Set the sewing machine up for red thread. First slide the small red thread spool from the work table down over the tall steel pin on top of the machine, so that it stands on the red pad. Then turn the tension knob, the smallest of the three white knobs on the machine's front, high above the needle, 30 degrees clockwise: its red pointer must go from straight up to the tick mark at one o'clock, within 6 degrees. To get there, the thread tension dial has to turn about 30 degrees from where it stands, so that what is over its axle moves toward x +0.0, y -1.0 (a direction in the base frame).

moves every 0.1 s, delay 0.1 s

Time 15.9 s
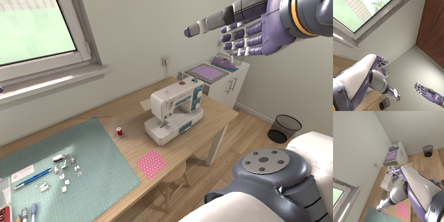C540 R518515322432542560570516569096t515488623i521606624m504606625r487607622l472604602e610513284 L427530290592490537538514409096t515512623i521394624m504394625r487393622l472396602e399617219

hold
R500500501
R500499504500499501500
R500498509499498502500
R500497516498497502500
R500497523497496503500e503514519
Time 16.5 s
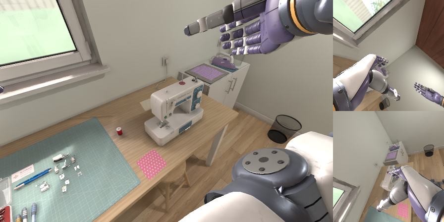C540 R518514325430541558569518570096t515488623i521606624m504606625r487607622l472604602e611515288 L427530290592490537538514409096t515512623i521394624m504394625r487393622l472396602e399617220

R499498531496495504500e503518524
R499500538496494504500e502524531
R498505545496493503500e498528537
R495511551496493503500e496532540
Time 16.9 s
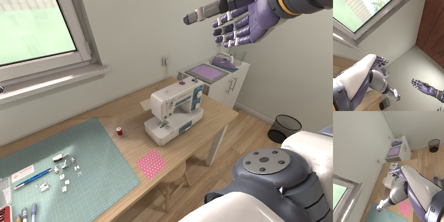C540 R517514337424541550562525574096t515488623i521606624m504606625r487607622l472604602e612525300 L427530290592490537538514409096t515512623i521394624m504394625r487393622l472396602e399617219

R492519557495493502500
R487528560495493500500
R481538562495493498500
R474547559496492496500e479542543
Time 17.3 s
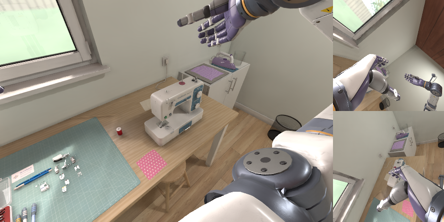C540 R512523360418543538553531579096t515488623i521606624m504606625r487607622l472604602e607540318 L427530290592490537538514409096t515512623i521394624m504394625r487393622l472396602e399617219

R468557554497491494500
R461564548497490492500e468546540 Le500500500
R455570540498489490500e465547537
R450571529500488489500e460543533
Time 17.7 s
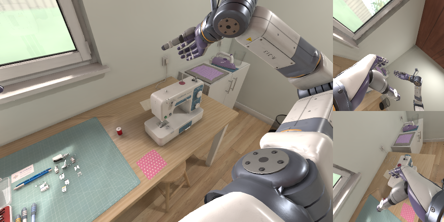C540 R499546381418552524544531584096t515488623i521606624m504606625r487607622l472604602e594558334 L427530290592490537538514409096t515512623i521394624m504394625r487393622l472396602e398617219

R448572519501488487500e461539527
R448567509502487487500e459534523
R450563501503487488500e461529518
R454556496503487489500e466526513
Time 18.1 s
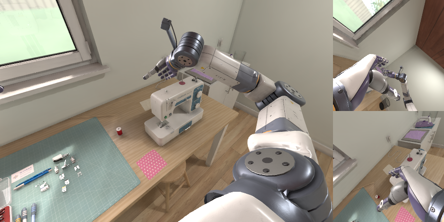C540 R478575387425566510533523592096t515488623i521606624m504606625r487607622l472604602e579572343 L427530290592490537538514409096t515512623i521394624m504394625r487393622l472396602e399617219

R459549492504488490500e468523510
R467539491504490492500e474518507
R474530491503492494500e480513505
R482520493502494495500
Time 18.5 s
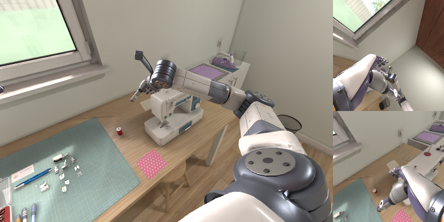C540 R463594383433575502520515597096t515488623i521606624m504606625r487607622l472604602e568579346 L427530290592490537538514409096t515512623i521394624m504394625r487393622l472396602e399617219

R490511495
hold
hold
hold
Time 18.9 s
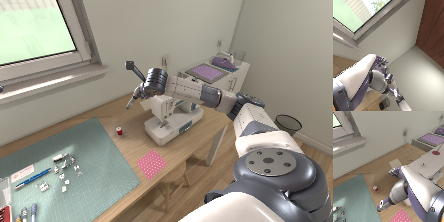C540 R459598382436577501517513598096t515488623i521606624m504606625r487607622l472604602e566581347 L427530290592490537538514409096t515512623i521394624m504394625r487393622l472396602e399617219

R492509504501499499500t500508501i500493501m500492500r500492500l500494503
R482518508502497497500t500512501i500488501m500488500r500488500l500491505
R471529513502496495500t500513501i500486501m500488500r500488500
R465535517503496494500t500512500i500489500m500488500r500488500l501494503
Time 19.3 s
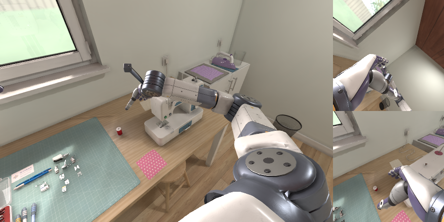C540 R454603384438578500515511598084t515498624i521595626m504597625r488597622l472598606e559584348 L427530290592490537538514409096t515512623i521394624m504394625r487393622l472396602e398617220

R463539521504495493500t500502500i500499500m500499500r500494500l501494502
R464540523504495493500t500513500i500495500m500497500r500494500l500493502
R467542525504496493500t500505500m500495500r500496500l500497501
R470544525504497494500i500496500m500495500l499499500
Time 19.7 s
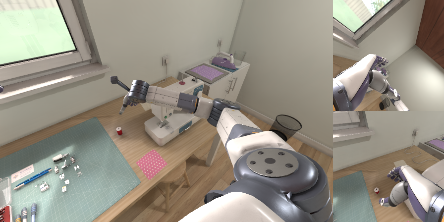C540 R440619392446584500508506599066t515509625i521588626m504591625r488588622l473587610e543590348 L427530290592490537538514409096t515512623i521394624m504394625r487393622l472396602e399617219

R474547524504497495500i500498500m500495500
R478550521503498496500t501515499i500493500
R483551516502498497500t500501500i500501500m500499500
R486550511502498497500t500497500i500501500l499503499
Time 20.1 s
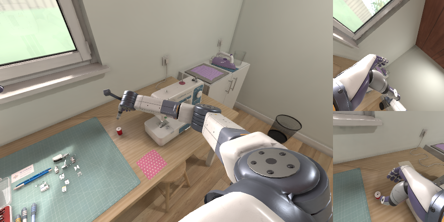C540 R430639401452588501504501600052t516517624i521582626m504585625r488585622l473584611e529594346 L427530290592490537538514409096t515512623i521394624m504394625r487393622l472396602e399617219

R491541506501499498500l500499500
R494530503l499503499
R498515502t500498500m500499500
R499506500l499506498
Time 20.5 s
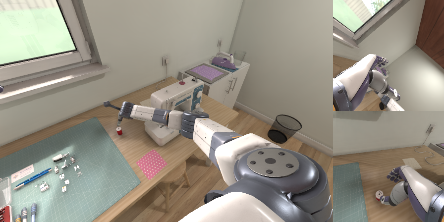C540 R427654404454589501503500600060t515510624i521585626m504585625r488585622l473582611e522598343 L427530290592490537538514409096t515512623i521394624m504394625r487393622l472396602e399617219

hold
R500500500500500499500
hold
R500500500
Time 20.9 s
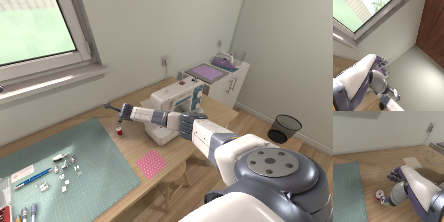C540 R426654404455589501503500600060t515509624i521585626m504584625r488585622l473583611e522598343 L427530290592490537538514409096t515512623i521394624m504394625r487393622l472396602e398617219

R498506498t500505500i500496500m500495500r500495500l499497498
R494515496
R489526493t500505500i500496500m500495500r500495500
R487535492t500499500i500499500m500499500r500496500
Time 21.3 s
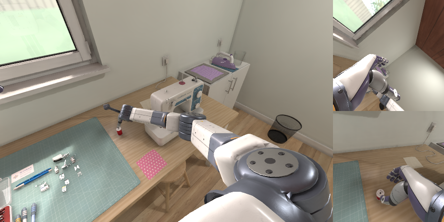C540 R425658403455589501503500600052t515513625i521581626m504580625r488581622l473580609e518600341 L427530290592490537538514409096t515512623i521394624m504394625r487393622l472396602e398617219

R490536494t500508499i500495499m500497499e478504490
R495530497t500502500i500497500m500499500e482499494
R499518500t500510499i500494500m500497500e489497497
Rt500498500i500500501m500500501
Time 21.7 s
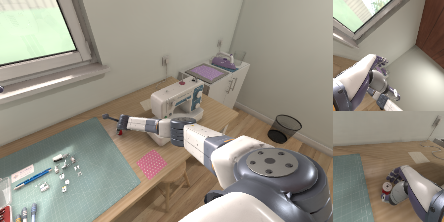C540 R422671401455589501503500600045t515518624i521577625m504577625r488578622l473580609e511601337 L427530290592490537538514409096t515512623i521394624m504394625r487393622l472396602e399617219

R500501500i500501500
Rm500501500
hold
Rt500506501i500493500m500493500r500494500l500493500
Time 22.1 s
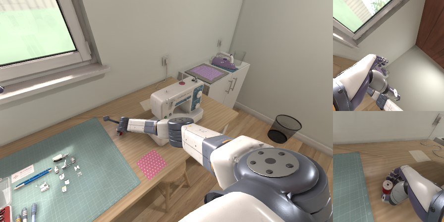C540 R422673401455589501503500600046t515516624i521577626m504577626r488578622l473580609e511601337 L427530290592490537538514409096t515512623i521394624m504394625r487393622l472396602e399617219

R500499500t500512500i500488500m500488500r500488500l500487500
R500498499t500512500i500488500m500487500r500488500l500487500
Rt500505499i500496499m500498499l500493500
R500499500t501518495i500491497m500496498r500495500l500496500
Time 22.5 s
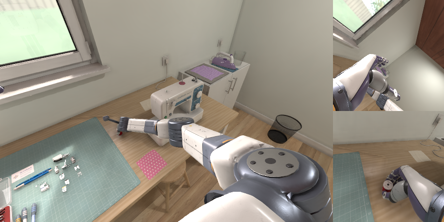C540 R422672400455589501503500600027t515525625i521567626m504567626r488565622l472567609e511601338 L427530290592490537538514409096t515512623i521394624m504394625r487393622l472396602e399617219

Rt503533487i499483494m500492496
Rt505540482i499478492m500488496
Rt503530487i499481493m501490496
Rt502525491i499482495r500499500l500499500
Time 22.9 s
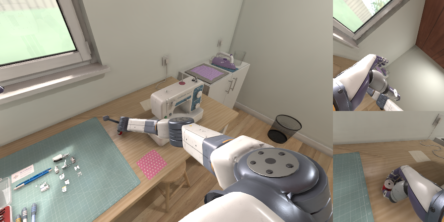C540 R422672401455589501503500600023t516530623i521567625m503568625r488562622l472565609e511600338 L427530290592490537538514409096t515512623i521394624m504394625r487393622l472396602e399617219

Rt502523492i499483495
Rt502521493i499484495m500490497
Rt501519494i499485496m500491498
Rt501518494i499487496
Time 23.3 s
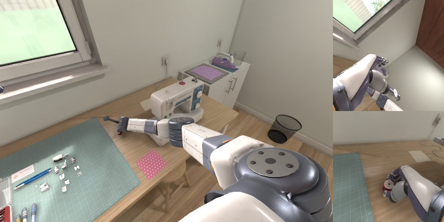C540 R422672401455589501503500600023t515529624i521567625m503567625r488562622l472564609e511600338 L427530290592490537538514409096t515512623i521394624m504394625r487393622l472396602e399617219

Rt501517495i499488497m501493498
Rt501515496i499489497
Rt501514496i499490497
R500493500t501514496m501494497
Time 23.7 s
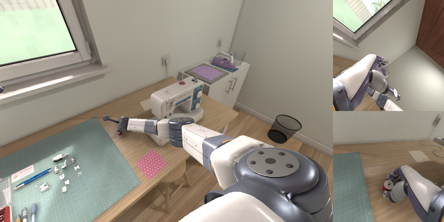C540 R422672401455589501503500600024t515528624i521566625m504567626r488562622l472564609e511600338 L427530290592490537538514409096t515512623i521394624m504394625r487393622l472396602e399617219

R500481500t501514496
R502466500t501515496
R505454499500501500500t501517495i500490497
R509445498500502500500t501520494i500488497m500493498
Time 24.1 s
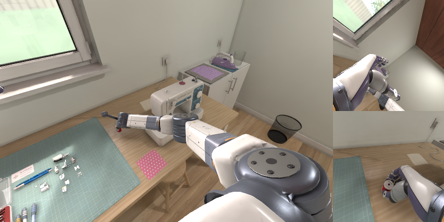C540 R423660400455589502503500600024t515528624i521566625m504567625r488562622l472564609e518596342 L427530290592490537538514409096t515512623i521394624m504394625r487393622l472396602e399617219

R512442497500504500500t502523492i499486496m500492498
R515442496500504500500t502526490i499485495m500491497
R515442496500504500500t502527490i499484495
R516441497499505500500t502525491
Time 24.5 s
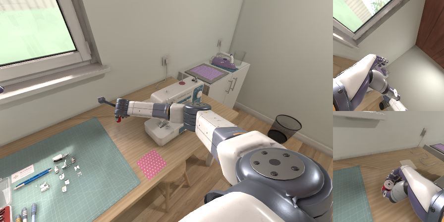C540 R428636399455589505509499600023t515529624i522566625m503567625r488562622l472564609e528588348 L427530290592490537538514409096t515512623i521394624m504394625r487393622l472396602e399617219

R516442497499505500500t502524492
R517443497499505500500t502523492i499485495m501491497
R519444498500505500500t501521493i499486496m501492497
R524445500500505500500t501520493i499487496
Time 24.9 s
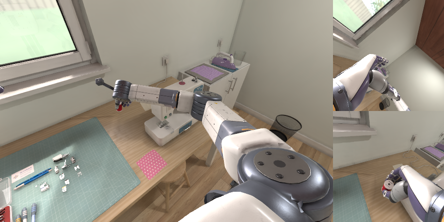C540 R435613398455589508516499599023t515529624i522566625m503567625r488562622l472564609e534579352 L427530290592490537538514409096t515512623i521394624m504394625r487393622l472396602e399617219

R530449502499505500500t501519494
R537453505499506500500t501518494i498488496m501493497
R543457507500506500500
R546464509500506499500
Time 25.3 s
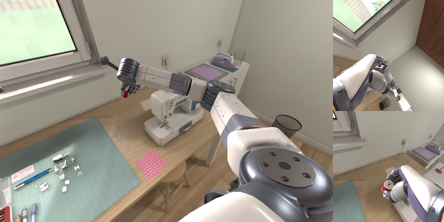C540 R449594400456589512524499597024t515528624i521566625m504567625r488562622l472564609e545571354 L427530290592490537538514409096t515512623i521394624m504394625r487393622l472396602e399617219

R550470511499506499500t502522493i499486496m501492497
R552475513499505500500t502525491i500485495m501491497
R555480515500505500500t501518495i500488497m501493498
R556485515500505500500t501517495
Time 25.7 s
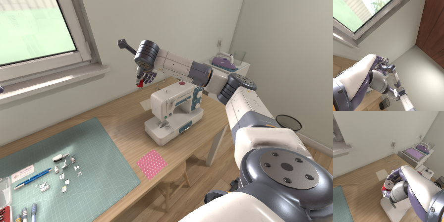C540 R470583405457589515532500595023t515528624i522566625m504567625r488562622l472564609e560566352 L427530290592490537538514409096t515512623i521394624m504394625r487393622l472396602e399617219

R557489516500506500500i499489497
R557492516500506500500t501517495
R557495517500505500500
R557497517500504500500
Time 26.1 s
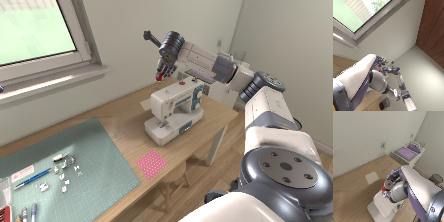C540 R493579412458589518539500592024t515528624i522566625m504567625r488562622l472564609e576562346 L427530290592490537538514409096t515512623i521394624m504394625r487393622l472396602e399617219

R558499518500505500500
R557501517500505499500
R554501517500505500500
R546500514500504500500
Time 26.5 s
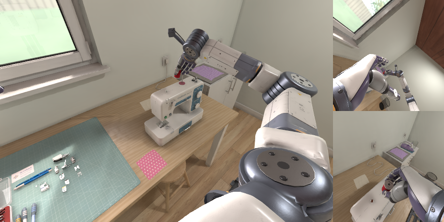C540 R516579419460589521545500589024t515528624i522566625m504567625r488562622l472564609e589558338 L427530290592490537538514409096t515512623i521394624m504394625r487393622l472396602e399617219

R535500511500503500500
R521500506
R509500503
hold
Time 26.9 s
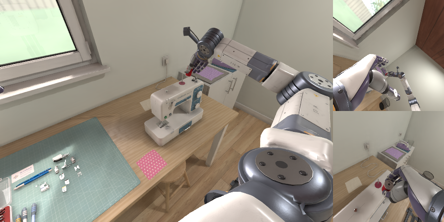C540 R526579422460589521547500588024t515528624i522566625m504567625r488562622l472564609e594556335 L427530290592490537538514409096t515512623i521394624m504394625r487393622l472396602e399617219

hold
hold
R495500510499500497500
R490499521498500495500
R484500530497500493500
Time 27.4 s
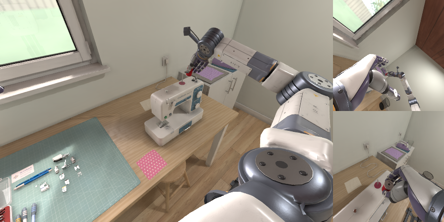C540 R525579425462590521547499588024t515528624i522566625m504567625r488562622l472564609e589558339 L427530290592490537538514409096t515512623i521394624m504394625r487393622l472396602e398617220

R483500532496501493500
R485503526497501494500t502518494i499488496
R490506518498500495500t502521493i499487496m500492497
R496509509t503524492i498485495m500491497
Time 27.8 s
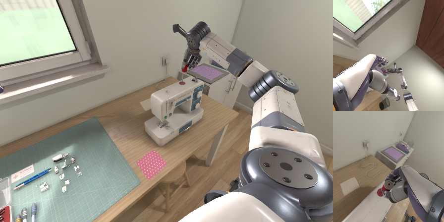C540 R520580436470594516547500588024t515528624i522566625m504567625r488562622l472564609e575561347 L427531290592490537538514409096t515512623i521394624m504394625r487393622l472396602e399617219

R500509503t502518495i499488497m500493498
hold
R500502500
Rt501517495i499489496
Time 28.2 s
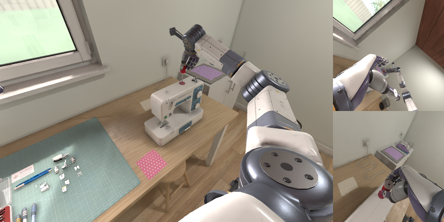C540 R519583437472595516547499588024t516528624i521566626m504567625r488562622l472564609e574562347 L427530290592490537538514409096t515512623i521394624m504394625r487393622l472396602e399617219

Rt501516496i499489497
Rt501515496i499490497m501494498
hold
R501501500
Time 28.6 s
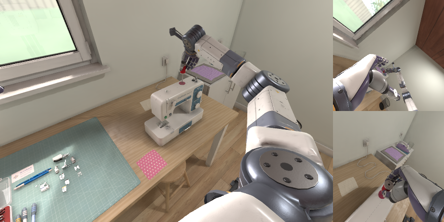C540 R519583437472594516547499588024t516528624i521566625m504567625r488562622l472564609e574562347 L427530290592490537538514409096t515512623i521394624m504394625r487393622l472396602e399617219

R501502500
R500503500
R500504500
R500504500
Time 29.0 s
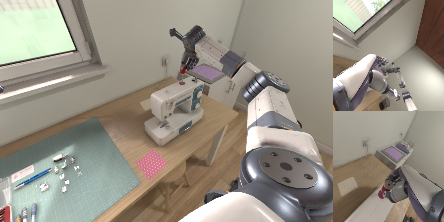C540 R519584438471594516547499588024t516528624i521566625m504567625r488562622l472564609e575562347 L427530290592490537538514409096t515512623i521394624m504394625r487393622l472396602e399617219

R500504500
R500504500
R500503500
hold
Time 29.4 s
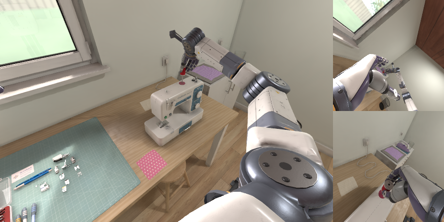C540 R519586437472594516547499588024t516528624i521566625m504567625r488562622l472564609e575562347 L427530290592490537538514409096t515512623i521394624m504394625r487393622l472396602e399617219

hold
R500508500
R500516500
R500521500
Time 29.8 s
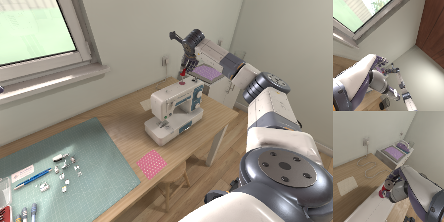C540 R519589438472594516547499588024t516528624i521566625m504567625r488562622l472564609e575563347 L427530290592490537538514409096t515512623i521394624m504394625r487393622l472396602e399617219

R500521500
R500520500
R500518500
R500514500
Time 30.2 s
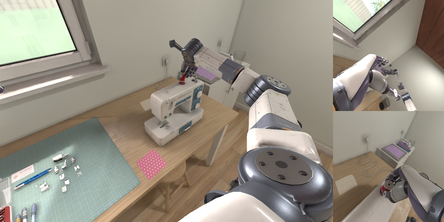C540 R519597438471594516547499588024t516528624i521566625m504567625r488562622l472564609e576565346 L427530290592490537538514409096t515512623i521394624m504394625r487393622l472396602e399617219

R500509500
R500504500
hold
hold
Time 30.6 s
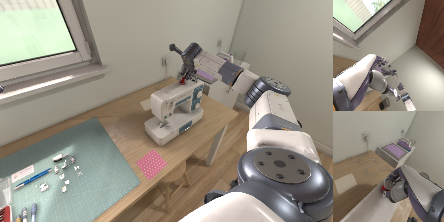C540 R519599438471594516547499588026t515526624i521567626m504567626r488562622l472564609e577566346 L427530290592490537538514409096t515512623i521394624m504394625r487393622l472396602e399617219

Rt500508498i499495499m500497499
Rt499500500i500499500m500499500
Rt500498500i500502500m500502500r500502500l500502500
R500501500t500496500i500504500m500504500r500505500l500505500
Rt500491500i500510500m500510500r500514500l500512500
Rr500511500l500512500
Rt500495500i500505500m500505500r500509500
hold
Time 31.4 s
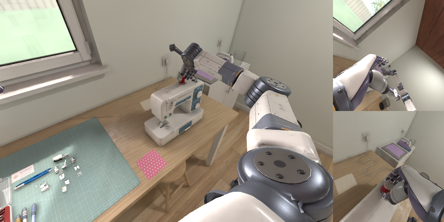C540 R519599438472594516547499588044t515518624i521576626m504576626r488574622l472576609e577566346 L427530290592490537538514409096t515512623i521394624m504394625r487393622l472396602e399617219

Rm500499500
hold
Ri500499500
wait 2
R504489497
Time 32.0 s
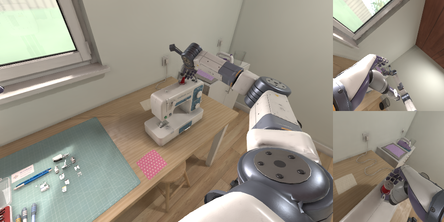C540 R519599438471594516547499588044t515517624i521576626m504576626r488577622l472578609e577566346 L427530290592490537538514409096t515512623i521394624m504394625r487393622l472396602e399617219

R508478494
R513469490500501501500
R515469487499502504500
R512479481499505509500
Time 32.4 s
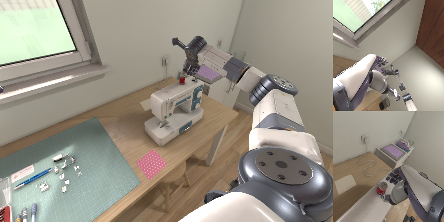C540 R524589434470594516548500587044t515517624i521576626m504576626r488577622l472578609e581562344 L427530290592490537538514409096t515512623i521394624m504394625r487393622l472396602e399617219

R509493477499508513500
R508502475498510516500
R508502474498511517500
R507502474498511517500
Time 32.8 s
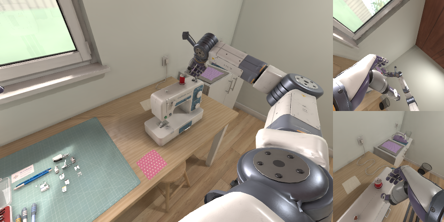C540 R526587424454586520558513580044t515517624i521576626m504576626r488577622l472578609e592558336 L427530290592490537538514409096t515512623i521394624m504394625r487393622l472396602e399617219

R507503473498510517500
R507504474498510518500
R507504474498510518500
R507504474498510517500
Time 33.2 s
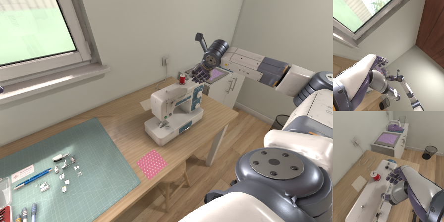C540 R529588414437573526564530571044t515517624i521576626m504576626r488577622l472578609e603551326 L427530290592490537538514409096t515512623i521394624m504394625r487393622l472396602e399617219

R506504474498510517500
R504506475498510517500
R502508476498510517500
R500511478498510517500
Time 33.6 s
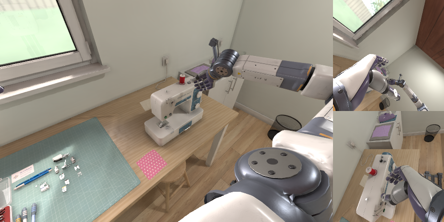C540 R530590404426557535564547560044t515517624i521576626m504576626r488577622l472578609e609544316 L427530290592490537538514409096t515512623i521394624m504394625r487393622l472396602e399617219

R497515481498510517500e507496486
R493519483498510517500e504501492
R490522485498511517500e502505497
R487526488498511516500
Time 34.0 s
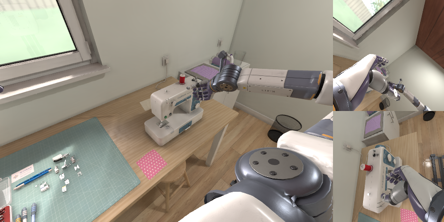C540 R527596397420540545559563550044t515517624i521576626m504576626r488577622l472578609e611543311 L427530290592490537538514409096t515512623i521394624m504394625r487393622l472396602e398617219

R485529489498511517500
R483530490498510517500
R482530491498510516500
R487522494499508512500
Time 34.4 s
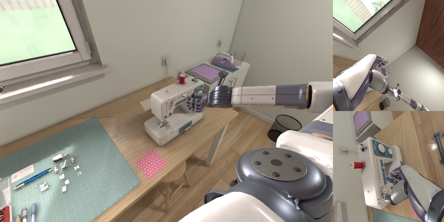C540 R521607393420523556550577540044t515517624i521576626m504576626r488577622l472578609e610548316 L427530290592490537538514409096t515512623i521394624m504394625r487393622l472396602e398617220

R493513496499505507500
R496507497499502505500
R497506497500502504500
R497507498500502503500
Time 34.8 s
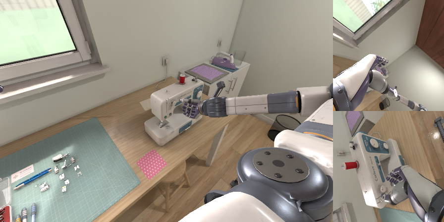C540 R518611392421516559545582537044t515517624i521576626m504576626r488577622l472578609e608550318 L427530290592490537538514409096t515512623i521394624m504394625r487393622l472396602e398617220

R497506499500502503500
R497507499499503503500e500512500 Le501500500
R497506498499503504500e502519497 Le501500500
R497505498500502504500e503522496 Le501500500
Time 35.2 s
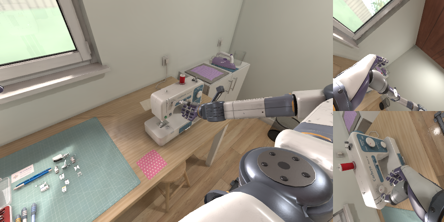C540 R517614392423513562542584535044t515517624i521576626m504576626r488577622l472578609e608555318 L427530290592490537538514409096t515512623i521394624m504394625r487393622l472396602e399617219

R500506499500503503500e503522493
R500506499500503503500e504525491
R495507498499502504500e502529492
R492506497e499524496
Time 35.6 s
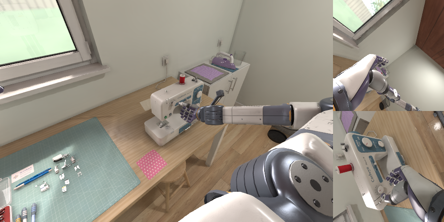C540 R517616391425509565539586533044t515517624i521576626m504576626r488577622l472578609e609565315 L427530290592490537538514409096t515512623i521394624m504394625r487393622l472396602e399617220

R494503498
hold
hold
R500500500
R499500501500500501500
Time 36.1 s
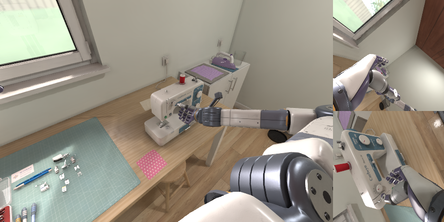C540 R515617391424509565538586533044t515517624i521576626m504576626r488577622l472578609e609568315 L427530290592490537538514409096t515512623i521394624m504394625r487393622l472396602e399617220

R496501504497500504500
R493501508495500507500e495488511
R489500513492500510500e491483517
R486500515491501511500e489482520
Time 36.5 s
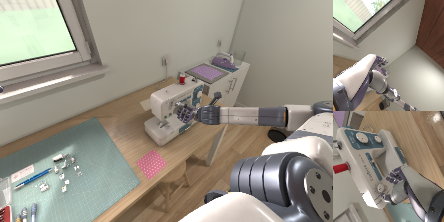C540 R512617394424507564531591527044t515517624i521576626m504576626r488577622l472578609e607564319 L427530290592490537538514409096t515512623i521394624m504394625r487393622l472396602e399617219

R485500517493501508500e486484522
R487500516496500504500e486487520
R492500510
hold
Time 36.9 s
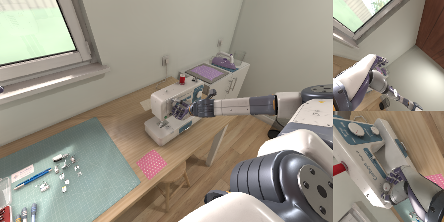C540 R508617399424505564523595520043t515517624i521575625m504576626r488577622l472578609e602559326 L427530290592490537538514409096t515512623i521394624m504394625r487393622l472396602e399617219

Ri500501500
hold
Rt500501500i500499500m500498500r500498500l500498500
Rt500512500i500488500m500487500r500488500l500488500
Rr500488500
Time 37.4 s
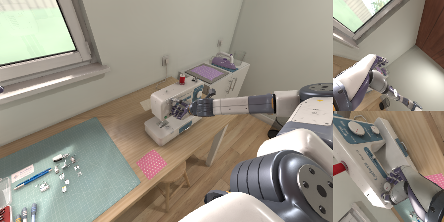C540 R507617399424505564524595520037t515520624i521573626m504572626r488573622l472574609e602559327 L427530290592490537538514409096t515512623i521394624m504394625r487393622l472396602e399617220

Rt500511500i500494500m500494500r500494500l500494500
Rt500504500i500496500m500497500r500496500l500497500
Rt500506498i500495498m500496498r500493500l500494500
Rt501519493i499488496m501492497
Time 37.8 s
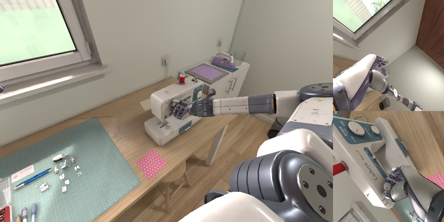C540 R507617399424505564523595520022t515528625i521565626m504565626r488563622l472565609e602559327 L427530290592490537538514409096t515512623i521394624m504394625r487393622l472396602e399617220

Rt502527490i499484495m501490496
Rt502524491i499487496m501492497
Rt502523492i499487496m500491497r500499500l500499500
Rt501521492
Rt501519494i499489497m500492497
Rt501516495i500490498m501493498
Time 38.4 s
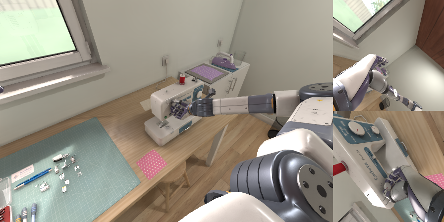C540 R507617399424505565524595520019t516530624i521563625m503564626r488558622l472560609e602559327 L427530290592490537538514409096t515512623i521394624m504394625r487393622l472396602e399617219

R500500500499500502500t501514496i500491498m501494498
R500500500496500505500t500513496i500493498
R500500501493500508500t500508497i499495498m500496498
R500501500492499510500t500505498i499497499e503499497
R499501500491499511500t501505499
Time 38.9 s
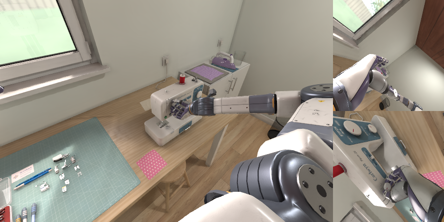C540 R507617399424504564516598513021t514528624i521563625m504564626r488558622l472560609e603559326 L427530290592490537538514409096t515512623i521394624m504394625r487393622l472396602e399617219

R499500499490500512500t502510498i500496499
R499500499489500513500t503516496i500494498m500495498
R500501500489500513500t502517495i499493498m500494498
R500501500490500512500i499492498r500499500l500499500
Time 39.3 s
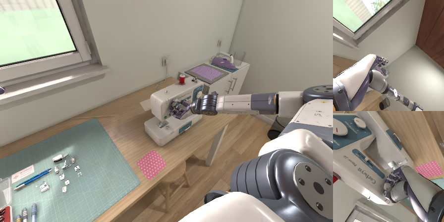C540 R507618399423500564500600499020t515529624i522563625m504564625r488558622l472560609e603559325 L427531290592490537538514409096t515512623i521394624m504394625r487393622l472396602e399618219

R500501500492500511500t502515496
R499501499492500510500
R499501499493499509500t502514496i499493498
R499500500494499507500t501513497i499494499
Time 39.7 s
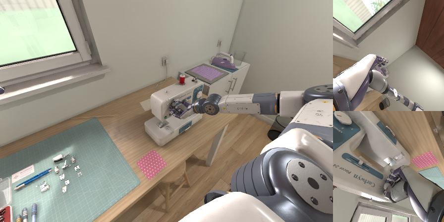C540 R507618399424497564485598487020t515528624i521563625m503563625r488557622l472559609e603559325 L427531290592490537538514409096t515512623i521394624m504394625r487393622l472396602e399618219

R500500500497500504500
hold
R499499500t502512497i500495499
Rt502510498i500496499m501496499
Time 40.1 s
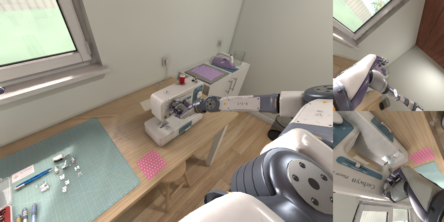C540 R508618400424496564480597483020t515528624i521563625m503563626r488557622l472559609e604559325 L427531290592490537538514409096t515512623i521394624m504394625r487393622l472396602e399618219

Rt502509498i500497499
Rt501508498
Rt500503499i500498500m500498499
Rt500499500i499500500m499500500
Rt500497500i500502500m499502500r500503500l500503500
Rt500496500i500504500m500504500r500505500l500505500
Rt500488500i500514500m501512499r500516500l499514501
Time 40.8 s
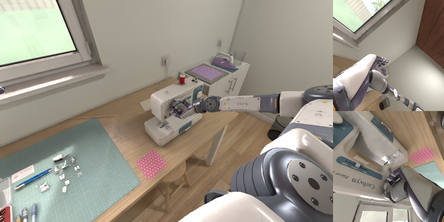C540 R508618399424496564480597483024t515526624i521564625m503566626r488559622l472561609e604559324 L427531290592490537538514409096t515512623i521394624m504394625r487393622l472396602e399618219

R499500500t500486500i500522499m501517499r500521500l500519501
Ri500522499m500513499r500516500l500514500
Rt500495500i500515499m500506500r500510499l501511499
Ri500501500
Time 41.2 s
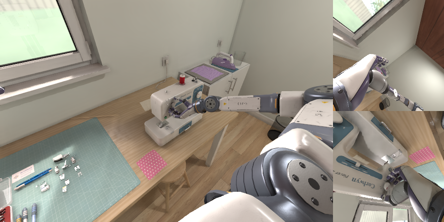C540 R507618400424495564480597483057t515512624i521587625m504582625r488579622l472579610e604559325 L427531290592490537538514409096t515512623i521394624m504394625r487393622l472396602e399618219

Ri500495501
Ri500493501r500501500
Ri500494501
R505500494
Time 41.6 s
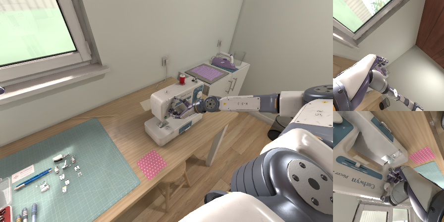C540 R507618399424496564480597483057t515512624i521584625m504582625r487582621l472584609e604559325 L427531290592490537538514409096t515512623i521394624m504394625r487393622l472396602e399618219

R512500485i500497500
R521501475i500499500
R527500468i500501500e523505463
R525499469e522503462
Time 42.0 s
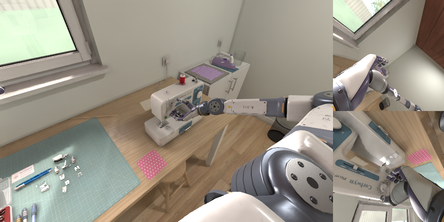C540 R513618393424496564480597483055t515512624i521581626m504582625r487582621l472584609e611561314 L427531290592490537538514409096t515512623i521394624m504394625r487393622l472396602e399618219

R519500476e517503468
R510500487e508504482
Re504501492
hold
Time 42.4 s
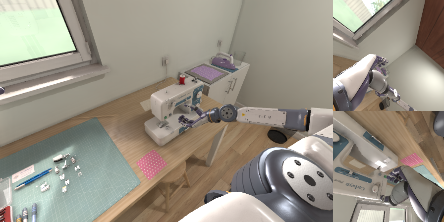C540 R520618384424495564480597483056t515512624i521582626m504582625r487582621l472584609e615562306 L427531290592490537538514409096t515512623i521394624m504394625r487393622l472396602e399618219

R500500500
hold
hold
hold
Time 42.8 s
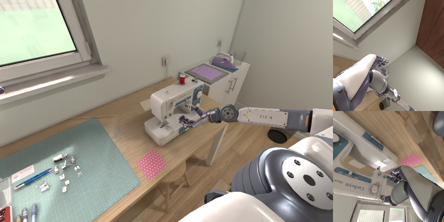C540 R520618384424496564480597483056t515512624i521582626m504582625r487582621l472584609e615561306 L427531290592490537538514409096t515512623i521394624m504394625r487393622l472396602e399617219

hold
hold
hold
hold
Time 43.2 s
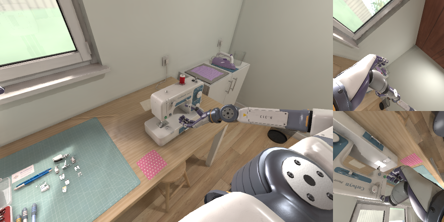C540 R520618384424496564480597483056t515512624i521582626m504582625r487582621l472584609e615561305 L427531290592490537538514409096t515512623i521394624m504394625r487393622l472396602e399617219

hold
hold
hold
hold
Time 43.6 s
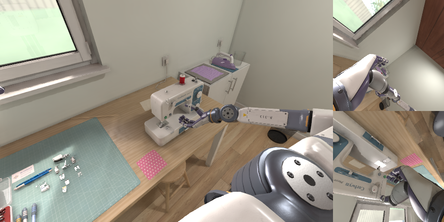C540 R520618384424495564480597483056t515512624i521582626m504582625r487582621l472584609e615561306 L427531290592490537538514409096t515512623i521394624m504394625r487393622l472396602e399617219

done
